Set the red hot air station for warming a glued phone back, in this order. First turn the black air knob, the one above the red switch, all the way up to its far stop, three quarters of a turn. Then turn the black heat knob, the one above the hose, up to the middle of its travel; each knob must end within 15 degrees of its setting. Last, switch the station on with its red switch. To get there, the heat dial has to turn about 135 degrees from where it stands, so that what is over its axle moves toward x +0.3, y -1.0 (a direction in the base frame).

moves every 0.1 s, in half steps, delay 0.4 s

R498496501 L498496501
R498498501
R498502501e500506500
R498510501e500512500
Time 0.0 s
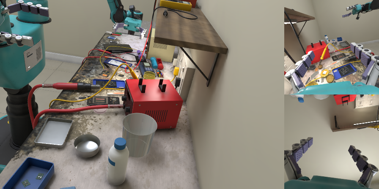C532 R440549402600507501502466594116e366467452 L495581513486507401401495513116e442503571

R498516501e500520500 L499496502e490504499
R499522502e500526500 Le486506498
R499528502e499532502 Le482508499
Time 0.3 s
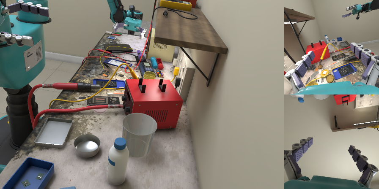C532 R440549402600507501502466594116e366467452 L495581513486507401401495513116e442503571

R499534502e499538502 Le480512499
R498540501e499544502 Le476514498
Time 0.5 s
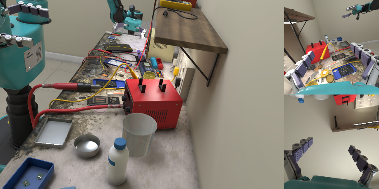C532 R440551402600507501502466594116e366468452 L495581513486507401401495513116e442503571

R498546501e499550502 Le472516497
R498548501e499552502 Le470518496
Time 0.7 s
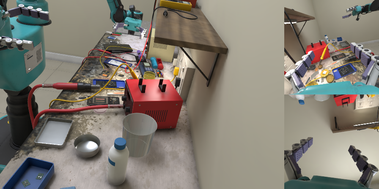C532 R440553402600507501502466594116e366470452 L495581513486507401401495513116e441504571

R498552501e500554500 Le469520498
R498554501e501556498 Le469520498
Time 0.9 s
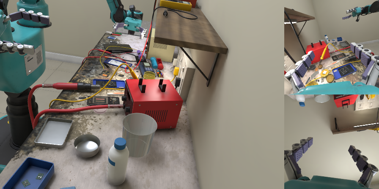C532 R440556402600507501502466594116e366473452 L495581514486507401401495513116e439505571

R498554501e502556494 Le469522498
R498554501e501556498 Le468524498
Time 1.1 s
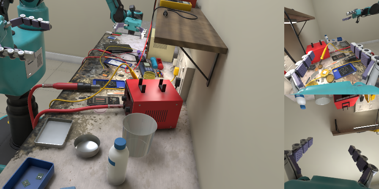C532 R440560402600507501502466594116e366477452 L495581514486507401401495513116e437506570

R498552501e499556502 Le468526498
R498550501e498556506 Le468526498
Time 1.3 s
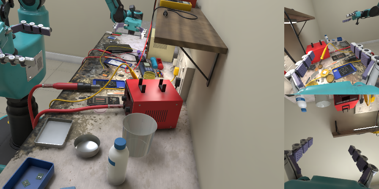C532 R440564402600507501502466594116e366481452 L495581514486508401401495513116e435507570

R499548502e498554508 Le468528498
R499544502e498548506 Le472526497
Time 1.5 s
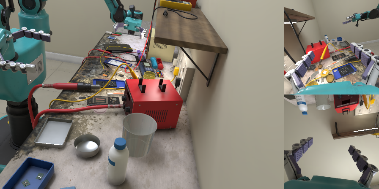C532 R440569402600507501502466594116e366486451 L495581514486508401401495513116e432509570

R499540502e499544502 Le476524498
R498534499e500536500 L498498501e480520499
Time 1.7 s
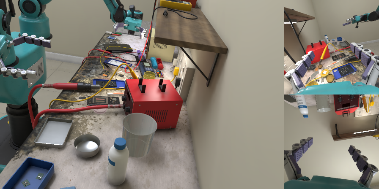C532 R440574402600507501502466594116e366490451 L495581514486508401401495513116e430511570

R498528501e501530498 Le484518498
R498520501e501522498
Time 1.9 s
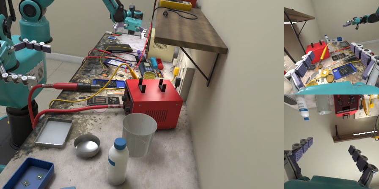C532 R440578402600507501502466594116e366495452 L495581514486508401401495513116e427513569

R498514501e500516500
Re500510500
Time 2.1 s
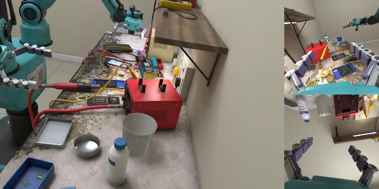C532 R440581402600507501502466594116e366498452 L495581514486507401401495513116e425515569

hold
hold
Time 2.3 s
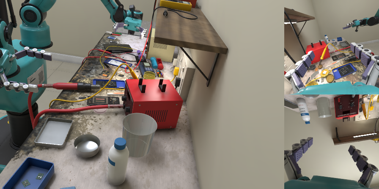C532 R440584402600507501502466594116e366501452 L495581513486507401401495513116e423517569

hold
hold
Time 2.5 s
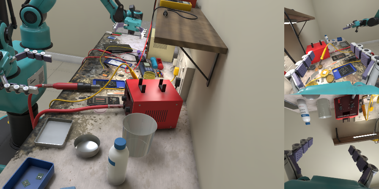C532 R440585402600507501502466594116e366503452 L495581514486507401401495513116e422517569

R503498503493500502500
R507500504482498504491
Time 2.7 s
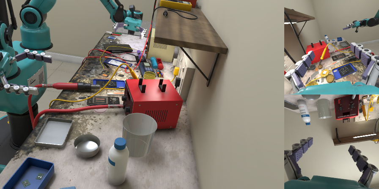C532 R440585402600507501502466594116e366503452 L495581514486507401401495513116e422518569

R513504507465498507500
R520510511447496511480
R529514514425492517500
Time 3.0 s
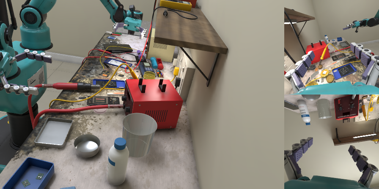C532 R440585402600507501502466594116e366503452 L495581514486507401401495513116e422518569

R537518516405486522487
R542520520388480526500
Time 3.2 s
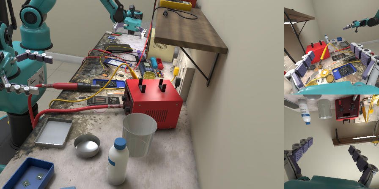C532 R440585402600508501502469595116e366503453 L495581514486507401401495513116e422518569

R546524523377476527484
R547524525372470528500
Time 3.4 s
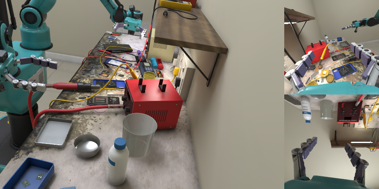C532 R442587403599511500501486599096e366503455 L495581513486507401401495513116e422518569

R547526525371464528485
R547526525371458528500
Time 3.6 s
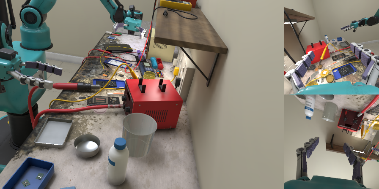C532 R446588404598518500497513599082e366502458 L495581514486507401401495513116e422518569

R547526525371452528485
R549526525371448528500
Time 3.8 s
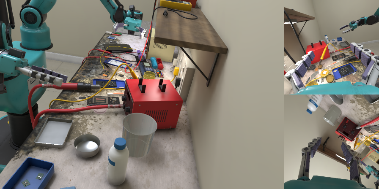C532 R450591406597525500489546588069e366501463 L495581514486507401401495513116e422518569

R549528525373444526491
R550530524375440525500
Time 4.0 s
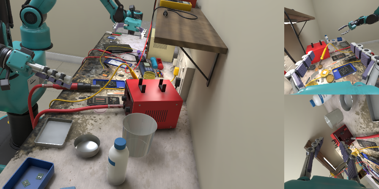C532 R454593408595532499476573564057e366501466 L495581514486507401401495513116e422518569

R550530524378436523500
R550532522378432523500 L498498499
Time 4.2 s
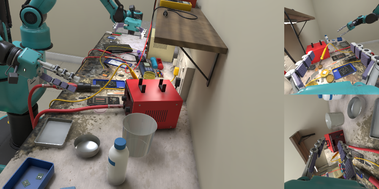C532 R458595410592539498463588531043e365501469 L495581514486507401401495513116e422518569

R552534522380430522500
R553538520381426520500
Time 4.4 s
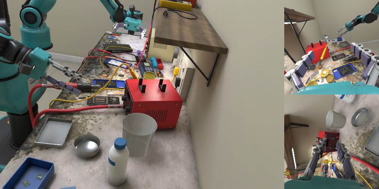C532 R461597411590543498457590501036e365500470 L495581514486507401401495513116e422518569

R555540521385424519500
R553540518390426516500
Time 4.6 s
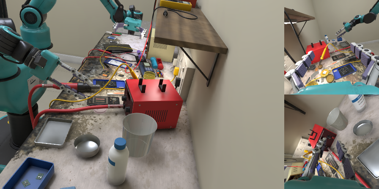C532 R466601414587550497455577455036e366501470 L495581514486507401401495513116e422518569

R551540518399430514500
R544536514414438512500
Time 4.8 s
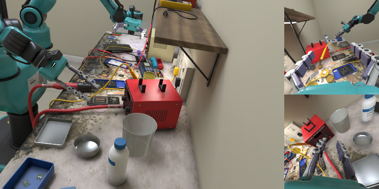C532 R471604415584554497463553424036e368501468 L495581513486507401401495513116e422518569

R536530512429448510500
R527520509449462505500
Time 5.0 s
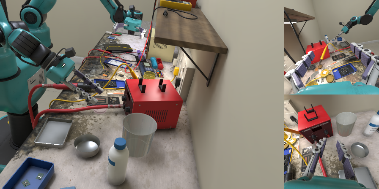C532 R475608417582557496479523405036e371501466 L495581513486507401401495513116e422518569

R517512507466474503500
R509506505
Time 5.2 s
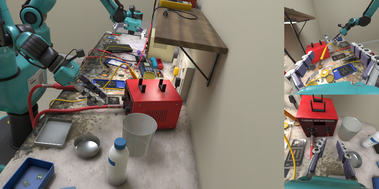C532 R480611418581559496498495400036e376502463 L495581513486507401401495513116e422518569

hold
hold
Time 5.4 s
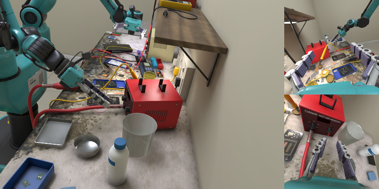C532 R483614419580560496513476404036e380503461 L495581513486507401401495513116e422518569

hold
hold
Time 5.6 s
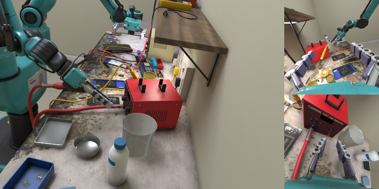C532 R484615420580560496520467407036e382504460 L495581513486507401401495513116e422518569

hold
hold
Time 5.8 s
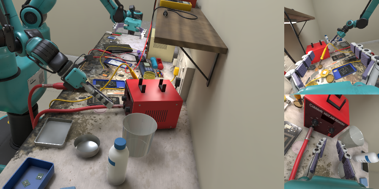C532 R485615420580560496521466408036e383504460 L495581513486507401401495513116e422518569

R496494499
hold
hold
R498496501
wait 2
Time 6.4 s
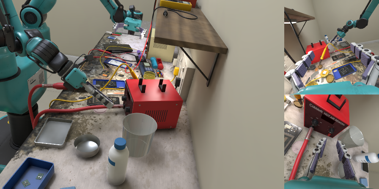C532 R485615420580560496521466408036e383504460 L495581513486507401401495513116e422518569

R501498502496500499496
R508502502494500498500
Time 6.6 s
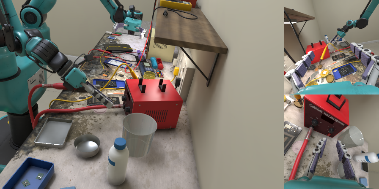C532 R484615420580560496521466408036e382504460 L495581513486507401401495513116e422518569

R517508505488500497500
R527516507485500496500
R539524510476500496500
R549528511472500495500
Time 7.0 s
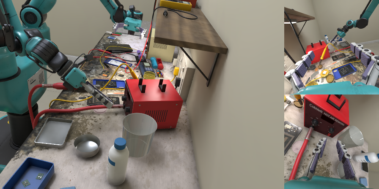C532 R484615420580560496521466408036e382504460 L495581513486507401401495513116e422518569

R553522512470500494500
R548514513472500495500
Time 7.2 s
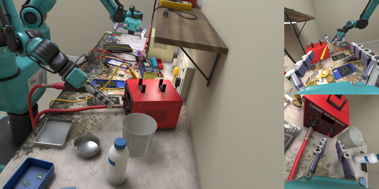C532 R486616420580560494521463409032e384504459 L495581513486507401401495513116e422518569

R536506512479500494500
R525500509485500496500
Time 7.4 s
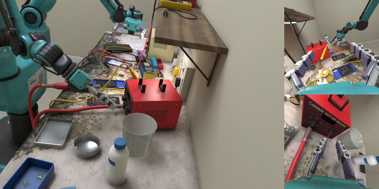C532 R488618421581558491520458412032e388506458 L495581513486507401401495513116e422518569

R515498506490500497500
R507496504492500498500
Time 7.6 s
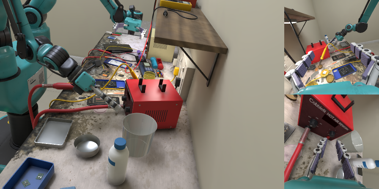C532 R493620421582556486519450415032e393508457 L495581513486507401401495513116e422518569

R504496501496500499500
R502496501498500499483
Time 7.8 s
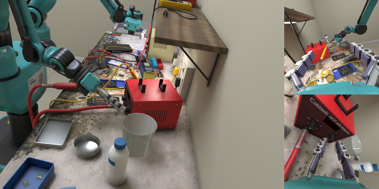C532 R496621422582554483519446418032e397510457 L495581513486507401401495513116e422518569

hold
hold
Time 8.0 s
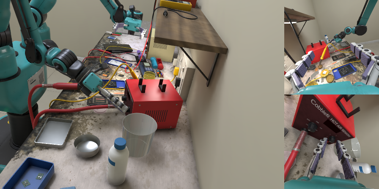C532 R498621423583552481518442421032e399510457 L495581513486507401401495513116e422518569

hold
hold
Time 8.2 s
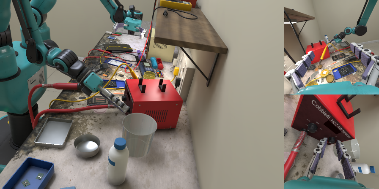C532 R499621423583552479518440422032e399511458 L495581513486507401401495513116e422518569

R498496499506500502500
R499496498514500504500
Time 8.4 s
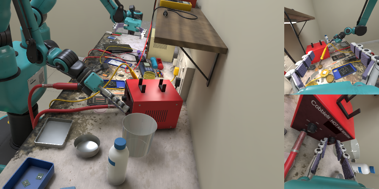C532 R499621423583552479518440422021e399511458 L495581513486507401401495513116e422518569

R499496496528500505500
R500496494541500509500
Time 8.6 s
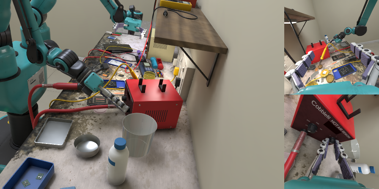C532 R499621423583552479518440422019e399511458 L495581513486507401401495513116e422518569

R500496492561500512500
R501496490576502516500
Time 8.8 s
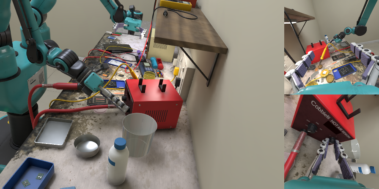C532 R499621423583552480518441422019e399511458 L495581513486507401401495513116e422518569

R501498490590502520500
R501500490600502522500
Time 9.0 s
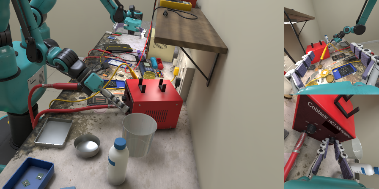C532 R499621423582554483519446418019e398510457 L495581513486507401401495513116e422518569

R501502490605502526500
R501502490605502526500
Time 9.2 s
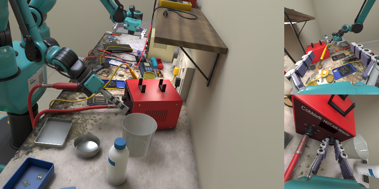C532 R499621422580560496522465409019e396509456 L495581514486507401401495513116e422518569

R502504492601502525500
R502504494595502523500
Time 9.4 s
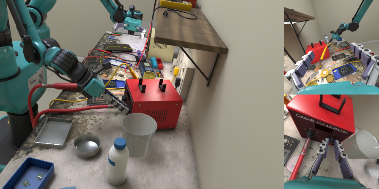C532 R499621422576564512523491403019e395510453 L495581514486507401401495513116e422518569

R501504498582502520500
R500504500566502517500
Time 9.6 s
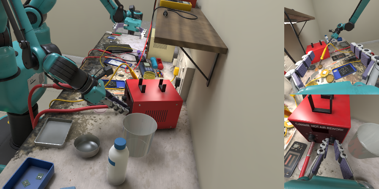C532 R499621421572562532523522405019e397512447 L495581513486507401401495513116e422518569

R499502502548502513500
R499500504532502511500
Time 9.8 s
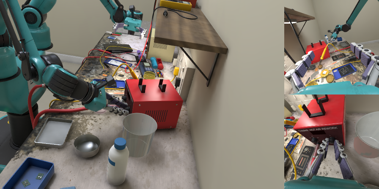C532 R499621420568555549521549415018e401518440 L495581513486507401401495513116e422518569

hold
R498498506507500504500
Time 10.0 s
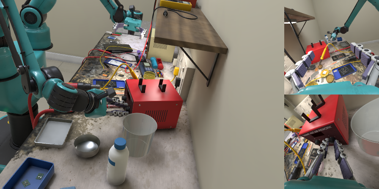C532 R499621420565546561518568429018e405524433 L495581513486507401401495513116e422518569

hold
hold
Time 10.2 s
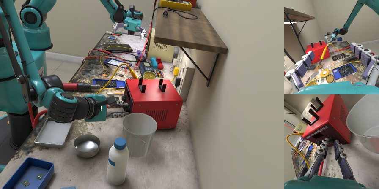C532 R499622420564540566515578439018e407528429 L495581513486507401401495513116e422518569

hold
R499496502500500500500
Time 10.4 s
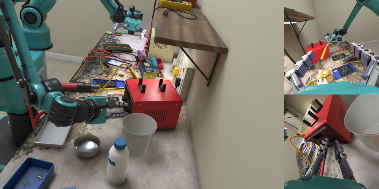C532 R499622419563538568513581443018e408530428 L495581513486507401401495513116e422518569

hold
hold
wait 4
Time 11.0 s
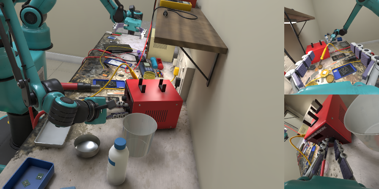C532 R499622419563538568513581443018e408530428 L495581513486507401401495513116e422518569

hold
R499496502500500500514
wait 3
R498496501498500499500
R497496503494500498500
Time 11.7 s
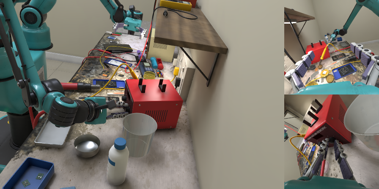C532 R499622419563538568513581443018e408530428 L495581513486507401401495513116e422518569

R496496507486500496500
R495496509472500495500
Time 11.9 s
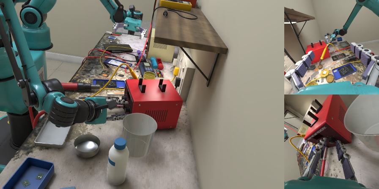C532 R500622420563538568513581443032e408530428 L495581513486507401401495513116e422518569

R497494510455500490500
R497492510438500485500
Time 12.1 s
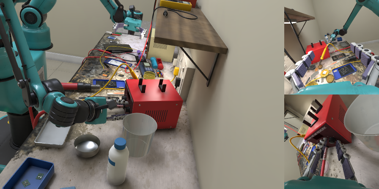C532 R500622419563538568513581443032e408530428 L495581513486507401401495513116e422518569

R497492510422500483500
R495494509406500479500
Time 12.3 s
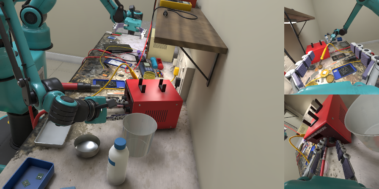C532 R500622420563539567514579441032e408529428 L495581513486507401401495513116e422518569

R495494509396500479500
R494496509390500477500
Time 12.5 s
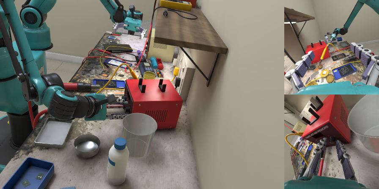C532 R499622420564542564515575436032e406526431 L495581513486507401401495513116e422518569

R494496509390500477500
R494496507395500476500
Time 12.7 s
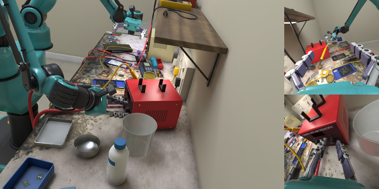C532 R499621421566550556518562424032e403521437 L495581513486507401401495513116e422518569

R496494507402500478500
R497494505416500480500
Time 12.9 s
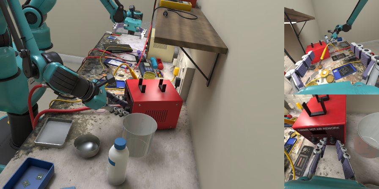C532 R499621422570561537521532408032e399515444 L495581513486507401401495513116e422518569

R497494503432500484500
R498494501451500489500
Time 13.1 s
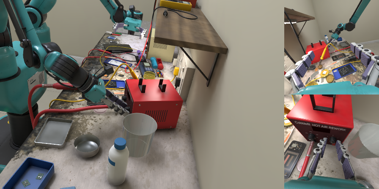C532 R499622422574565518523501403032e396511451 L495581513486507401401495513116e422518569

R498494501469500494500
R498494501483500495500
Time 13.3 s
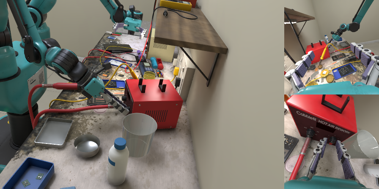C532 R499622423578562500522473406032e395509455 L495581513486507401401495513116e422518569

R498496499492500498483
hold
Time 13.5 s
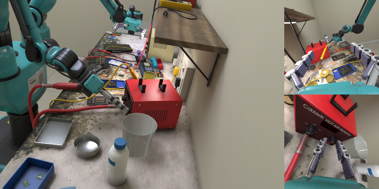C532 R499622423581557488520453414032e397510457 L495581513486507401401495513116e422518569

hold
hold
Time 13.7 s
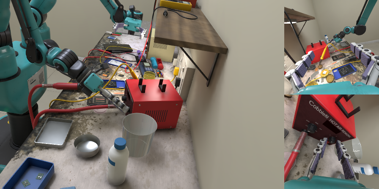C532 R499622423583553482519443420032e398510457 L495581513486507401401495513116e422518569

R499496502
hold
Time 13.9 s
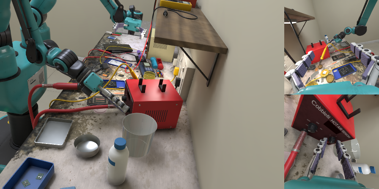C532 R499621423583552480518440422032e399511457 L495581513486507401401495513116e422518569

hold
R500496500506500500500
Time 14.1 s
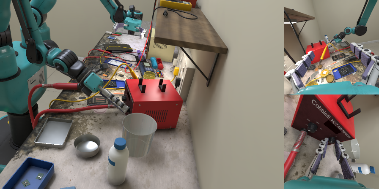C532 R499621423583552480519440422018e399511457 L495581513486507401401495513116e422518569

R501496498514500502500
R501494496530500506500
R502494494543502509500
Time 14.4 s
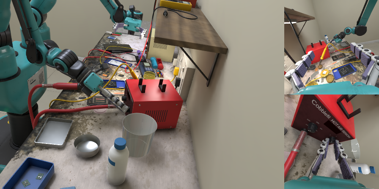C532 R499621423583552480518440422019e399511457 L495581513486507401401495513116e422518569

R502496492562502515500
R503496490576502516500
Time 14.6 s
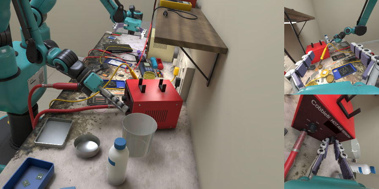C532 R499621423583552481519442421019e399510457 L495581513486507401401495513116e422518569

R503498490592502520500
R503500490600504522500
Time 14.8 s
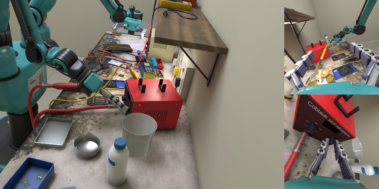C532 R499621423582556486520449416019e398510457 L495581513486507401401495513116e422518569

R503502490605504524500
R503502490607504524500
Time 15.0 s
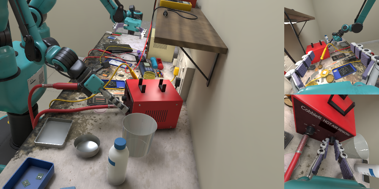C532 R499621422579561496522466409018e395509456 L495581514486507401401495513116e422518569

R502504492603502523500
R502504494593502523500
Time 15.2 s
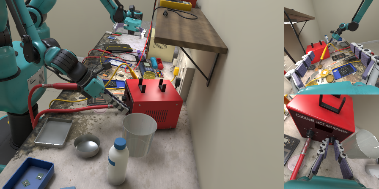C532 R499621422576564513524492403018e395510453 L495581514486507401401495513116e422518569

R501504498580502519500
R500502500564502517500
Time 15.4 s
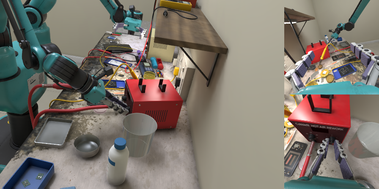C532 R499621421571562532523523405018e397512447 L495581513486507401401495513116e422518569

R499500502546502512500
R499500504531502508500
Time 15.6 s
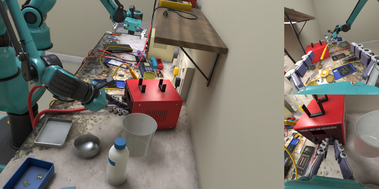C532 R499621420567555550521551416018e401518440 L495581513486507401401495513116e422518569

R499498504
hold
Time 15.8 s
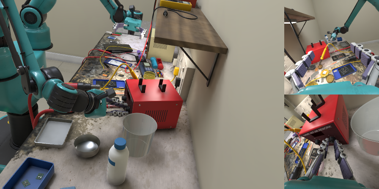C532 R499621420564546561517569430018e405524433 L495581513486507401401495513116e422518569

hold
hold
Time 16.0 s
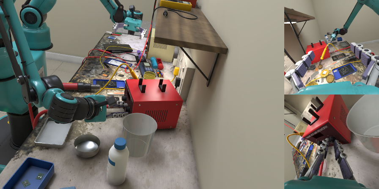C532 R499622420563540567515578439018e407529429 L495581513486507401401495513116e422518569

R499496502
hold
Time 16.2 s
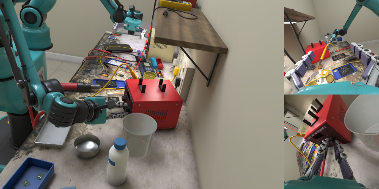C532 R499622419563537568514581443018e408530428 L495581513486507401401495513116e422518569

hold
hold
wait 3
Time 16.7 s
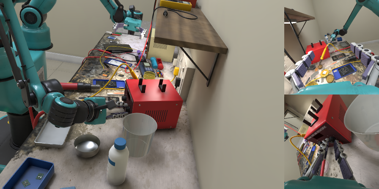C532 R499622419563537568513581443018e408531428 L495581513486507401401495513116e422518569

hold
R499496502500500500514
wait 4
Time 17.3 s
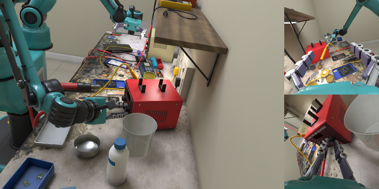C532 R499622419563538568513581443018e408531428 L495581513486507401401495513116e422518569

R497496503496500499500
R498496506490500497500
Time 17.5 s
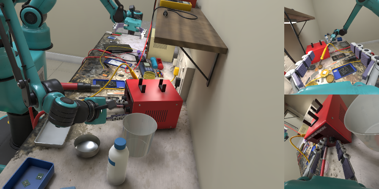C532 R499622420563537568513581443032e408531428 L495581513486507401401495513116e422518569

R498494508476500496500
R498494508463500492500
R498492508445500488500
R495492509428500483500
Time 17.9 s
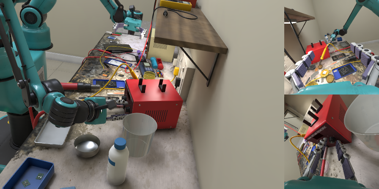C532 R499622420563538568513581443032e408530428 L495581513486507401401495513116e422518569

R495492511412500481500
R495494511400500478500
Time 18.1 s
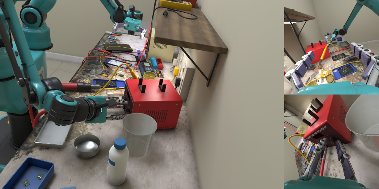C532 R499622420563540566514578439032e408529429 L495581513486507401401495513116e422518569

R495496511392500478500
R495496509388500476500
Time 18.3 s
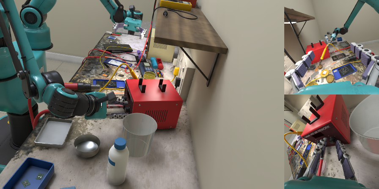C532 R499622420565546561516569430032e406525432 L495581513486507401401495513116e422518569

R494496507393502476500
R495496505398502477500
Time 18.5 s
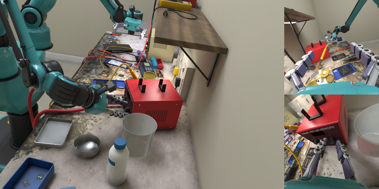C532 R499621421567555549520551416032e402519438 L495581513486507401401495513116e422518569

R497494505411500478500
R497494505426500482500
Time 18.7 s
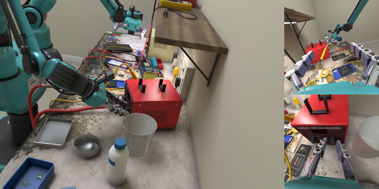C532 R499621422571562532522523405032e398514446 L495581513486507401401495513116e422518569

R497494503443500487500
R498494501461500492500
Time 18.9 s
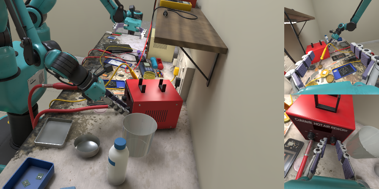C532 R499622422575564512523492403032e395510452 L495581513486507401401495513116e422518569

R498494501476500496500
R500494500488500497484
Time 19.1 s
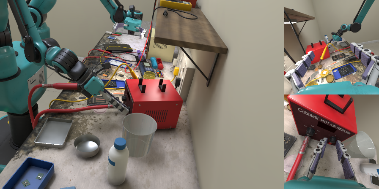C532 R499622423580560496521465409032e395509456 L495581513486507401401495513116e422518569

R500496500
hold
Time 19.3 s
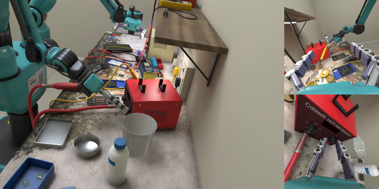C532 R499622423582555485519449416032e398510457 L495581513486507401401495513116e422518569

hold
hold
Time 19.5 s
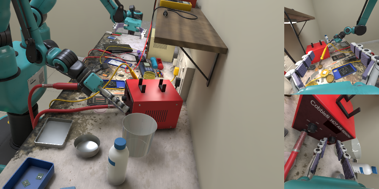C532 R499621423583552481519441421032e399510457 L495581513486507401401495513116e422518569

R498496499506500502500
R498496499512500503497
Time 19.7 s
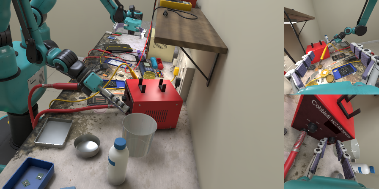C532 R499621423583551480518440422026e399511457 L495581513486507401401495513116e422518569

R499496498523500506500
R499496496535502507500
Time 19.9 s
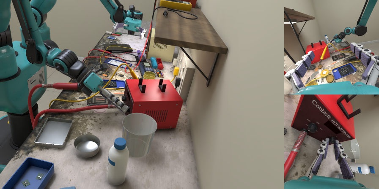C532 R499621423583551480518440422019e399511457 L495581513486507401401495513116e422518569

R500496494555502512500
R500496492571502515500
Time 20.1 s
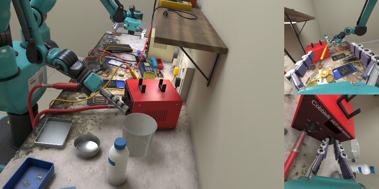C532 R499621423583552481518441421019e399511457 L495581513486507401401495513116e422518569

R501498490588502519500
R501498490598502522500
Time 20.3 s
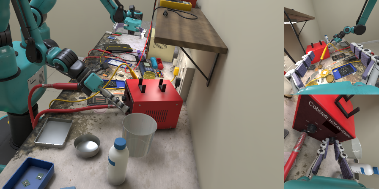C532 R499621423582555484520447418019e398510457 L495581513486507401401495513116e422518569

R501500490605502524500
R501502490607502524500
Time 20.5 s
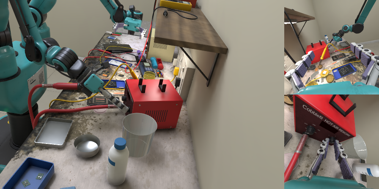C532 R499621423581558490521456412019e396509457 L495581514486507401401495513116e422518569

R502504492603502523500
R502504494597502524500
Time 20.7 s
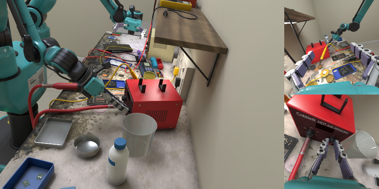C532 R499621422577564509523486404018e394509454 L495581514486507401401495513116e422518569

R501504496586502521500
R500504500572502519500
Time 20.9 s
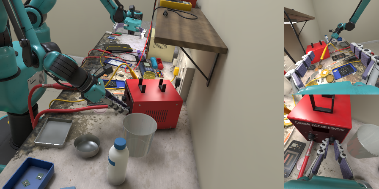C532 R499621421572563528523517404018e396512449 L495581513486507401401495513116e422518569

R499502502554502514500
R499500504537502510500
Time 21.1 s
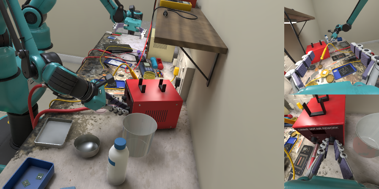C532 R499621420568557546521545413018e400517441 L495581513486507401401495513116e422518569

R499498504521502506500
hold
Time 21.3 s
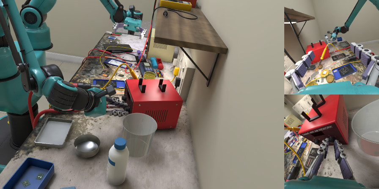C532 R499621420565548559518566427018e404523434 L495581513486507401401495513116e422518569

R499498504503500503500
hold
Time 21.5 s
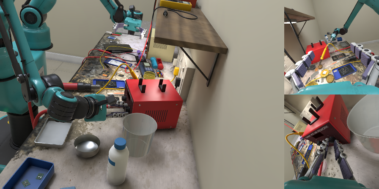C532 R499622419563541566515577438018e407528430 L495581513486507401401495513116e422518569

hold
hold
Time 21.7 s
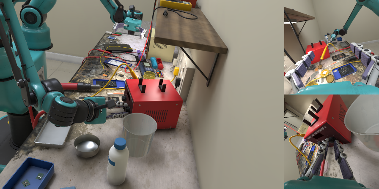C532 R499622419563538568514581443018e408530428 L495581513486507401401495513116e422518569

R498498506500500500514
hold
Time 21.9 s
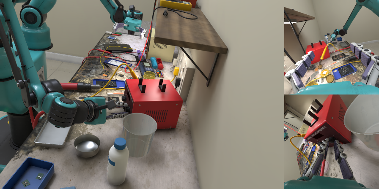C532 R499622419563537568513581443018e408530428 L495581513486507401401495513116e422518569

hold
hold
hold
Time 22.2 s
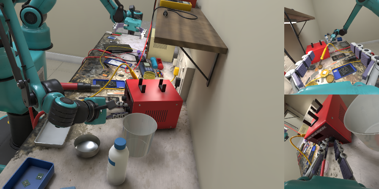C532 R499622419563537568513581443018e408531428 L495581513486507401401495513116e422518569

R494496500496500499500
R486496498490500497500
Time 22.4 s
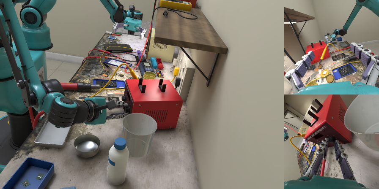C532 R499622420563537568513581443029e408531428 L495581513486507401401495513116e422518569

R476494498478500496500
R468494498467500493500
R465492507455500490500
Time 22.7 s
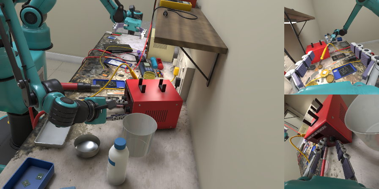C532 R499622420563537568513581443032e409531428 L495581513486507401401495513116e422518569

R468492520445500488500
R473490538440500486500
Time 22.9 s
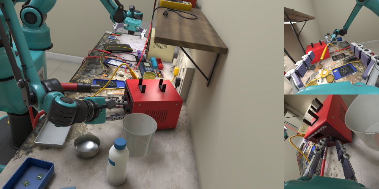C532 R499622420563538568514580442032e408530428 L495581513486507401401495513116e422518569

R480488553437500487500
R482488559437500487500
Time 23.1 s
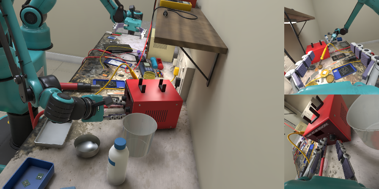C532 R496622419564542564515575436032e406527430 L495581513486507401401495513116e422518569

R484488562442500487500
R484488560445500488500
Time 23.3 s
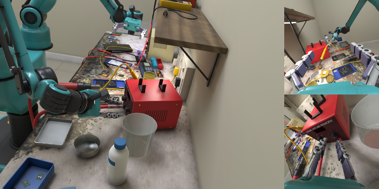C532 R494621420565549558517565426032e402522434 L495581513486507401401495513116e422518569

R486488554449500489500
R486490544455500490500
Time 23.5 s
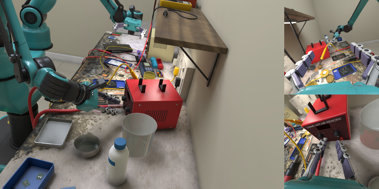C532 R492621424567555549520550416032e399516440 L495581513486507401401495513116e422518569

R489492534463500490500
R492494523473500493500
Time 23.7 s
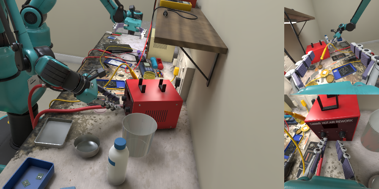C532 R491620429569560539521535409032e395511447 L495581513486507401401495513116e422518569

R496496515481500495500
hold
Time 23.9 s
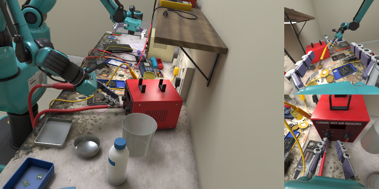C532 R490620433571563530522520405032e391508453 L495581513486507401401495513116e422518569

hold
hold
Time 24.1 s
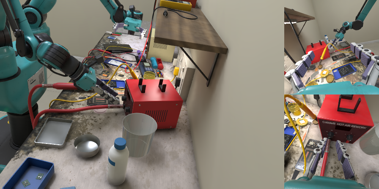C532 R489619436573564523523508403032e388506457 L495581513486507401401495513116e422518569

hold
R500498500496500499500
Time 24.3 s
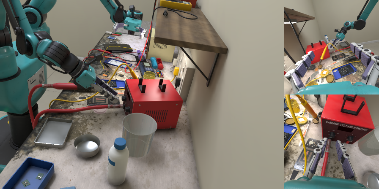C532 R489619438574564518523502403032e387506459 L495581513486507401401495513116e422518569

R504500501492500498500
R509504505483500495500
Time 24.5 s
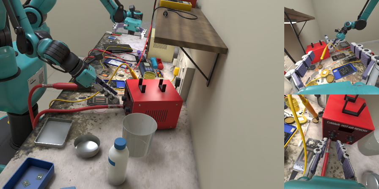C532 R489619438575564517523500403032e387505460 L495581513486507401401495513116e422518569

R515510506472500495500
R520508510465500493500
R523506508461500492500
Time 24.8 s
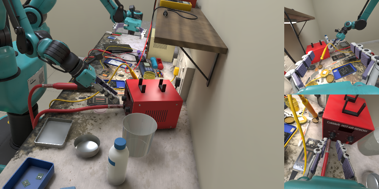C532 R489619438575564517523499403032e387505460 L495581513486507401401495513116e422518569

R521500508465500493500
R517498507471500492500
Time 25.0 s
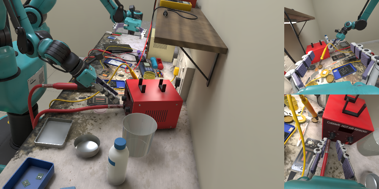C532 R489620438575564515523496403032e388505460 L495581513486507401401495513116e422518569

R511496505479500494500
R505496503486500496500
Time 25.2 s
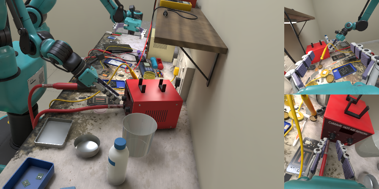C532 R491621439576564509523486404032e389506461 L495581513486507401401495513116e422518569

hold
R499496502496500499484
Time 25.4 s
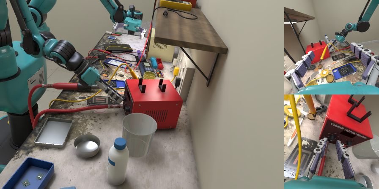C532 R493621440578563502522475406032e391506462 L495581513486507401401495513116e422518569

hold
hold
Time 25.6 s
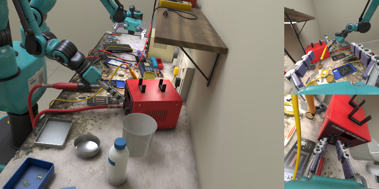C532 R494621440579561498522470407032e392506463 L495581513486507401401495513116e422518569

hold
R500498500502500501500
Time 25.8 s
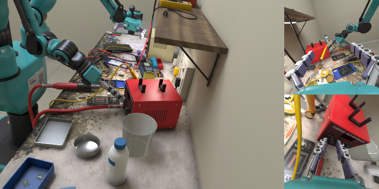C532 R495621440579561496521466408032e392507463 L495581513486507401401495513116e422518569

R500498500506500502500
R501498498514500504496
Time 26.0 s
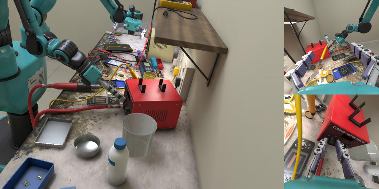C532 R495621440580560496521465409022e392507463 L495581513486507401401495513116e422518569

R501496496526500505500
R502498494539500508500
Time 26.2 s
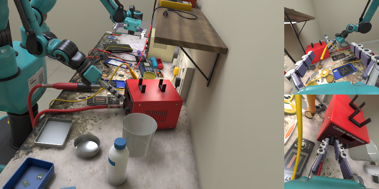C532 R495621440580560495521465409020e392507463 L495581513486507401401495513116e422518569

R502498492557502513500
R503498490572502517500
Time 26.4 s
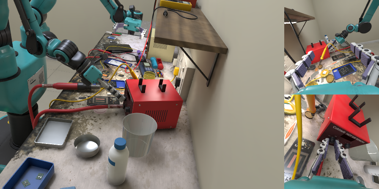C532 R495621440579561496521466408020e392507463 L495581513486507401401495513116e422518569

R503500490586502519500
R503502490594504521500
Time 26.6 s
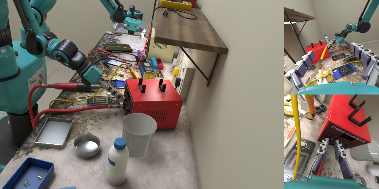C532 R495621440579562500522472407019e392506463 L495581513486507401401495513116e422518569

R502504492596504521500
R502504492589504522500
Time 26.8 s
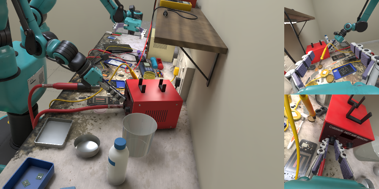C532 R495621440577564509523486404019e391507461 L495581514486507401401495513116e422518569

R502504494577502521500
R501502498562502516500
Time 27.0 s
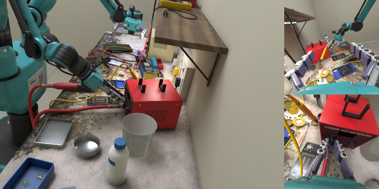C532 R495621439573564524524510403019e393508456 L495581514486507401401495513116e422518569

R500502500544502512500
R500500500531502508500
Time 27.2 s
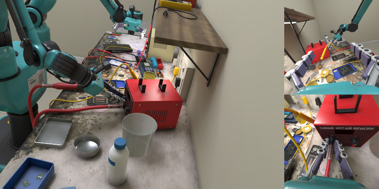C532 R495621439569559541522537410019e398512450 L495581513486507401401495513116e422518569

hold
hold
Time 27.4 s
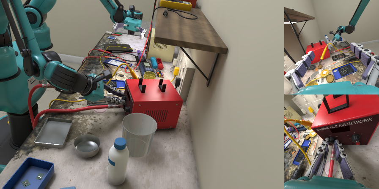C532 R495621438566551555519558421019e402517443 L495581513486507401401495513116e422518569

hold
hold
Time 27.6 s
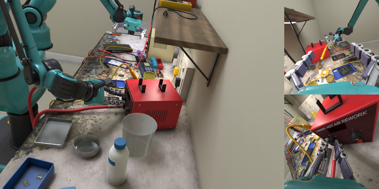C532 R495622438565546560518568429019e405520439 L495581513486507401401495513116e422518569

R499498502499500502513
hold
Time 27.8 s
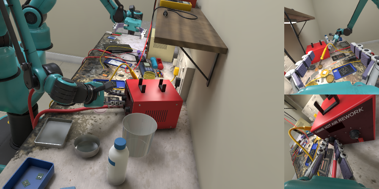C532 R495622438564542564516575435019e406522438 L495581513486507401401495513116e422518569

hold
hold
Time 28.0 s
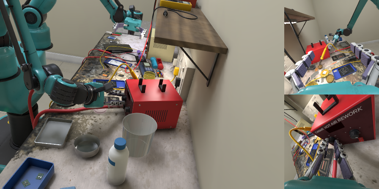C532 R495622438564542565515575436019e406522437 L495581513486507401401495513116e422518569

hold
R498496501494500498500
R497494503488500497500
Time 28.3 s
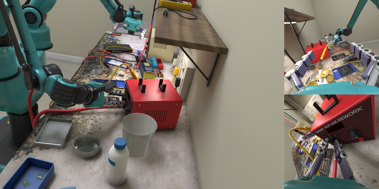C532 R495622438564542565515575436021e406522437 L495581513486507401401495513116e422518569

R497494505475500493500
R498494506461500492500
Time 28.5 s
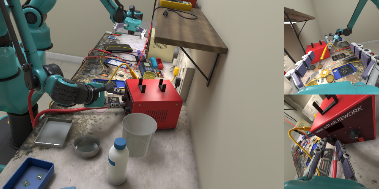C532 R495622438564542565515575436032e406522437 L495581513486507401401495513116e422518569

R498492508442500487500
R497492510426500484500
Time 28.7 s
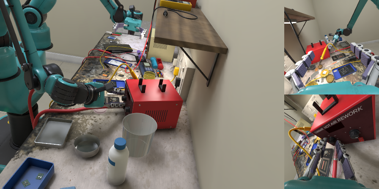C532 R495622438564543564515575436032e406522438 L495581513486507401401495513116e422518569

R495494509412500481500
R495494509404500479500
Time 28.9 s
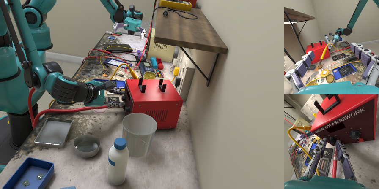C532 R495622438564545562516571432032e405520439 L495581513486507401401495513116e422518569

R494496507402500478500
R494496507406500479500
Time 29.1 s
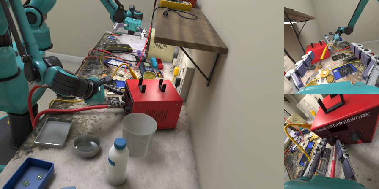C532 R495622438566551555518561423032e402517443 L495581513486507401401495513116e422518569

R495494505418500480500
R497492503434500483500
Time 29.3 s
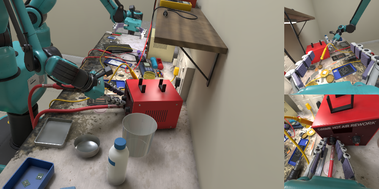C532 R495621439568559543521541411032e398512450 L495581513486507401401495513116e422518569

R499494502452500487500
R499494502467500491500
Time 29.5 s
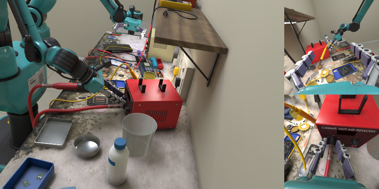C532 R495622440572564526523514404032e394509456 L495581513486507401401495513116e422518569

hold
R498496499492500498484
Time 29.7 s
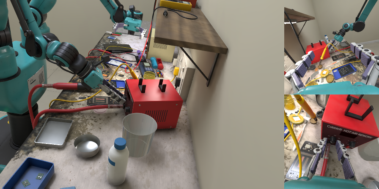C532 R495622440576565510523489403032e392507460 L495581513486507401401495513116e422518569

hold
hold
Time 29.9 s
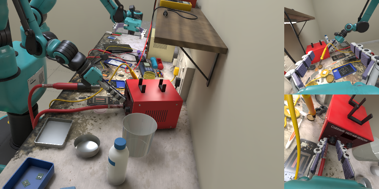C532 R495621440578562501522473406032e392507462 L495581513486507401401495513116e422518569

hold
hold
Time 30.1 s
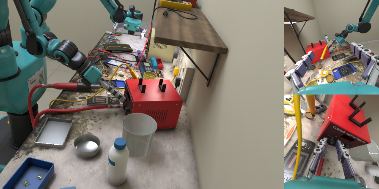C532 R495621440580560496522466408032e392507463 L495581513486507401401495513116e422518569

R498498499506500502496
R499498498512500503500
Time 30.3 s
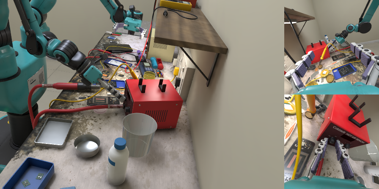C532 R495621440580560496522465409019e392507463 L495581513486507401401495513116e422518569

R499498496525500507500
R500498494539502508500
R500498492558502513500
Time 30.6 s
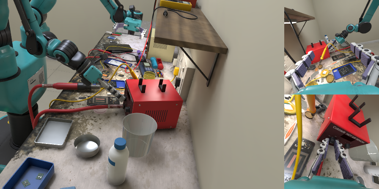C532 R495621440580560496522465409019e392507463 L495581514486507401401495513116e422518569

R501500490572502517500
R501500490586502521500
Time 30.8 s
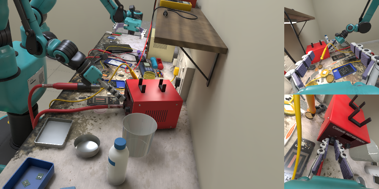C532 R495621440579561498522468408019e392507463 L495581514486507401401495513116e422518569

R501502490593502523500
R500504492595502523500
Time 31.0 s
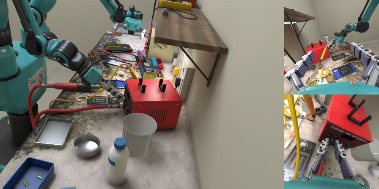C532 R495621440578563504523477405019e391506462 L495581514486507401401495513116e422518569

R502504494589502522500
R501504496578502519500
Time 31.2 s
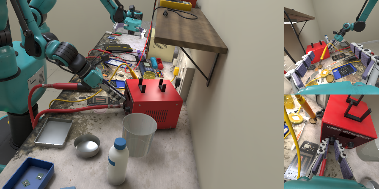C532 R495621440575564516524497403019e392507459 L495581514486507401401495513116e422518569

R501502498562502516500
R500502500546502512500
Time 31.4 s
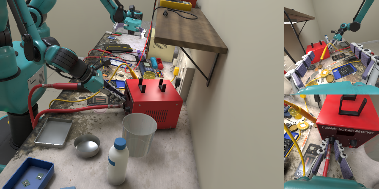C532 R495621439571562533523523406019e395510453 L495581514486507401401495513116e422518569

R500500500530502510500
hold
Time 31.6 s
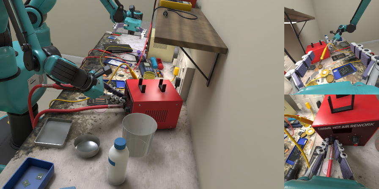C532 R495621438567555549521549415019e400514446 L495581513486507401401495513116e422518569

hold
hold
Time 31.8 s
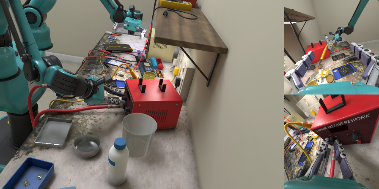C532 R495622438565548559518565427019e404519441 L495581513486507401401495513116e422518569

R499498502502500501500
hold
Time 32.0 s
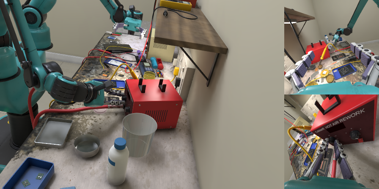C532 R495622438564543563516573434019e406521438 L495581513486507401401495513116e422518569

hold
hold
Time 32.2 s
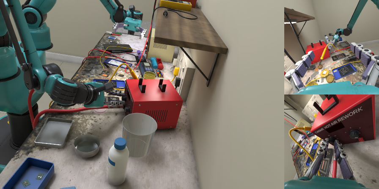C532 R495622438564542564515575436019e406522438 L495581513486507401401495513116e422518569

R499498502500500500513
hold
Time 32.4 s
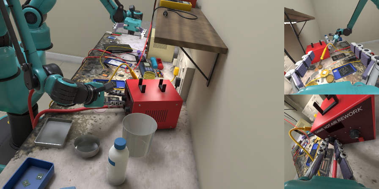C532 R495622438564542565515575436019e406522437 L495581513486507401401495513116e422518569

hold
hold
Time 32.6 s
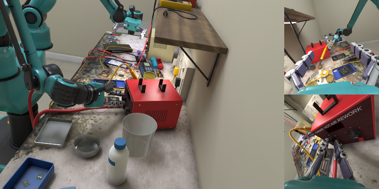C532 R495622438564542565515576436019e406522437 L495581513486507401401495513116e422518569

R494496500496500499500
R490496499492500498500
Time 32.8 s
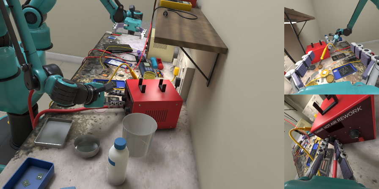C532 R495622438564542565515576437026e406522437 L495581513486507401401495513116e422518569

R482496499482498497500
R474496497468498496500
R472496490452498493500
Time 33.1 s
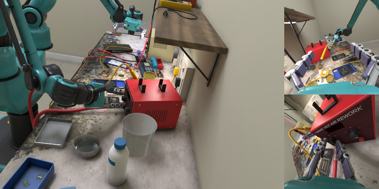C532 R495622438563542565515576437032e406522437 L495581513486507401401495513116e422518569

R476494481436496491500
R487504463424496490468
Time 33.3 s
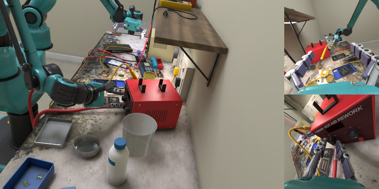C532 R495622438564543564515575435032e406522438 L495581513486507401401495513116e422518569

R501518442418496491500
R513536429422498490500
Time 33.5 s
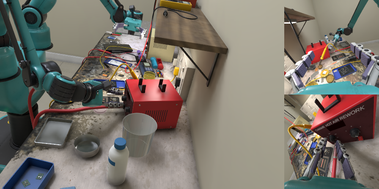C532 R493622437564546562516570430032e404520439 L495581513486507401401495513116e422518569

R522550425432498492500
R530554434446500494500
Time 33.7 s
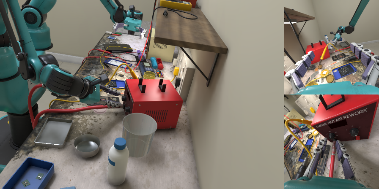C532 R491622436564554554518558420032e400516443 L495581513486507401401495513116e422518569

R536550450460500496500
R535534468474502497500
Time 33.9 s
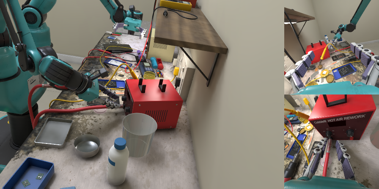C532 R491623432566563542521538410030e397512447 L495581513486507401401495513116e422518569

R529518485
R523506498
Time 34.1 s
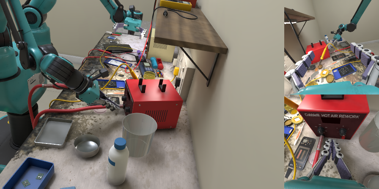C532 R492627426567568529523518404000e397512448 L495581513486507401401495513116e422518569

R518500503498500499500
R512498503
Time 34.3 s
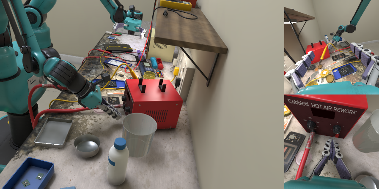C532 R495632421568570520523506403000e400514446 L495581513486507401401495513116e422518569

R508498502
hold
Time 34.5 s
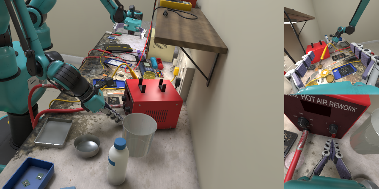C532 R498634419569571516523501403000e403516446 L495581513486507401401495513116e422518569

hold
hold
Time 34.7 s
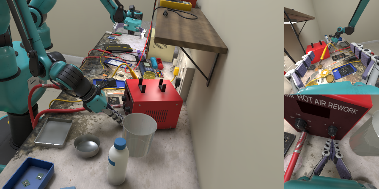C532 R500634420569571516522500403000e404517446 L495581513486507401401495513116e422518569

hold
R494496500
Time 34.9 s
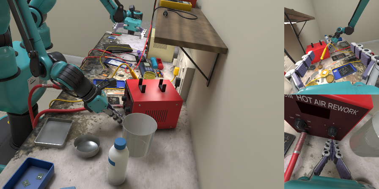C532 R500634420569571516523500403000e404517446 L495581513486507401401495513116e422518569

R482494497501500498500
R462488494501500496500
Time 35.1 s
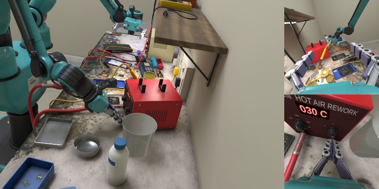C532 R501634420569571516523500403000e404517446 L495581513486507401401495513116e422518569

R443480489502500494535
R424464484502500494500 L498496501
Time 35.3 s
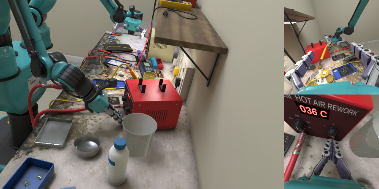C532 R501634420569571516523500403000e404517446 L495581513486507401401495513116e422518569

R411448483502500492540
R408432482502500492540
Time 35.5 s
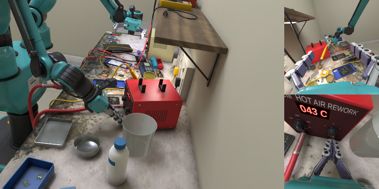C532 R500634420569571516523500403000e404517446 L495581513486507401401495513116e422518569

R411422483502500492540
R425424486502500492537
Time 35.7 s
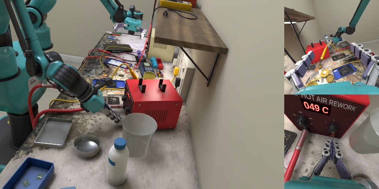C532 R496633419570570516523500403000e402516445 L495581513486507401401495513116e422518569

R441432488
R458448493
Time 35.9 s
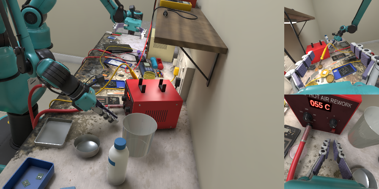C532 R491631417571569516523500403012e397513446 L495581513486507401401495513116e422518569

R472462495501500496500
R484478498
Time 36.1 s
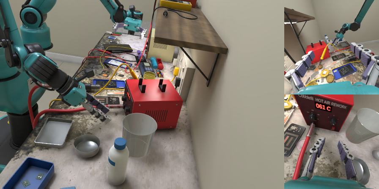C532 R482624415573567517522500403055e389509449 L495581513486507401401495513116e422518569

hold
hold
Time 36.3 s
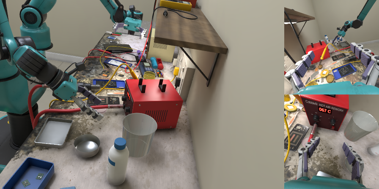C532 R478620415574566517523500403081e383506452 L495581513486507401401495513116e422518569

hold
hold
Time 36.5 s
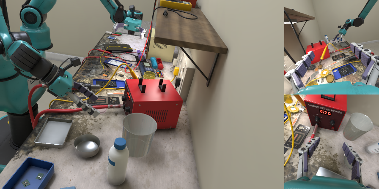C532 R474615414574565517522500403080e380505454 L495581514486507401401495513116e422518569

hold
hold
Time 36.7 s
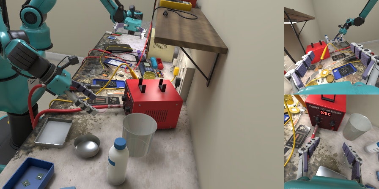C532 R473614413575564517523500403080e379504455 L495581513486507401401495513116e422518569

hold
hold
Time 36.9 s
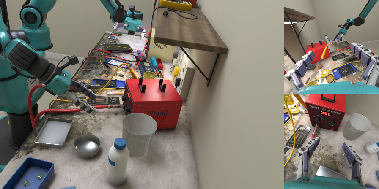C532 R473614413575564517523500403080e379504455 L495581513486507401401495513116e422518569

hold
hold
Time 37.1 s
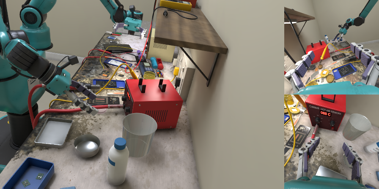C532 R473614413575564517522500403080e379504455 L495581513486507401401495513116e422518569

hold
hold
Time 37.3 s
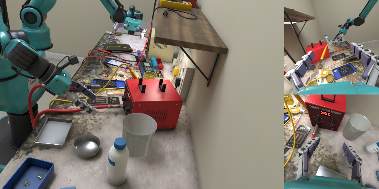C532 R473614413575564517522500403080e379504455 L495581513486507401401495513116e422518569

hold
hold
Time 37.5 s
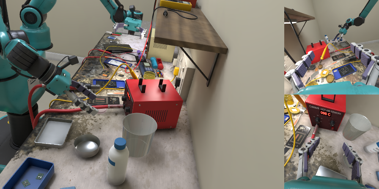C532 R473614413575564517522500403080e379504455 L495581513486507401401495513116e422518569

hold
hold
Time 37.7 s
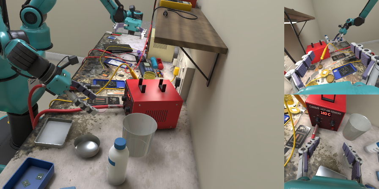C532 R473614413575564517522500403080e379504455 L495581513486507401401495513116e422518569

hold
hold
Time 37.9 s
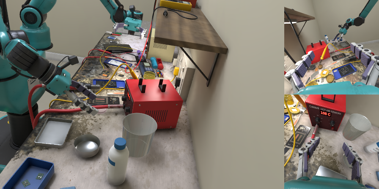C532 R473614413575564517522500403080e379504455 L495581513486507401401495513116e422518569

hold
hold
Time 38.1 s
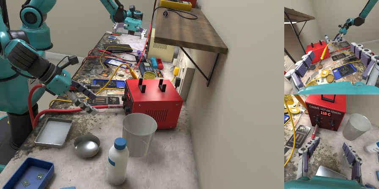C532 R473614413575564517522500403080e379504455 L495581513486507401401495513116e422518569

done
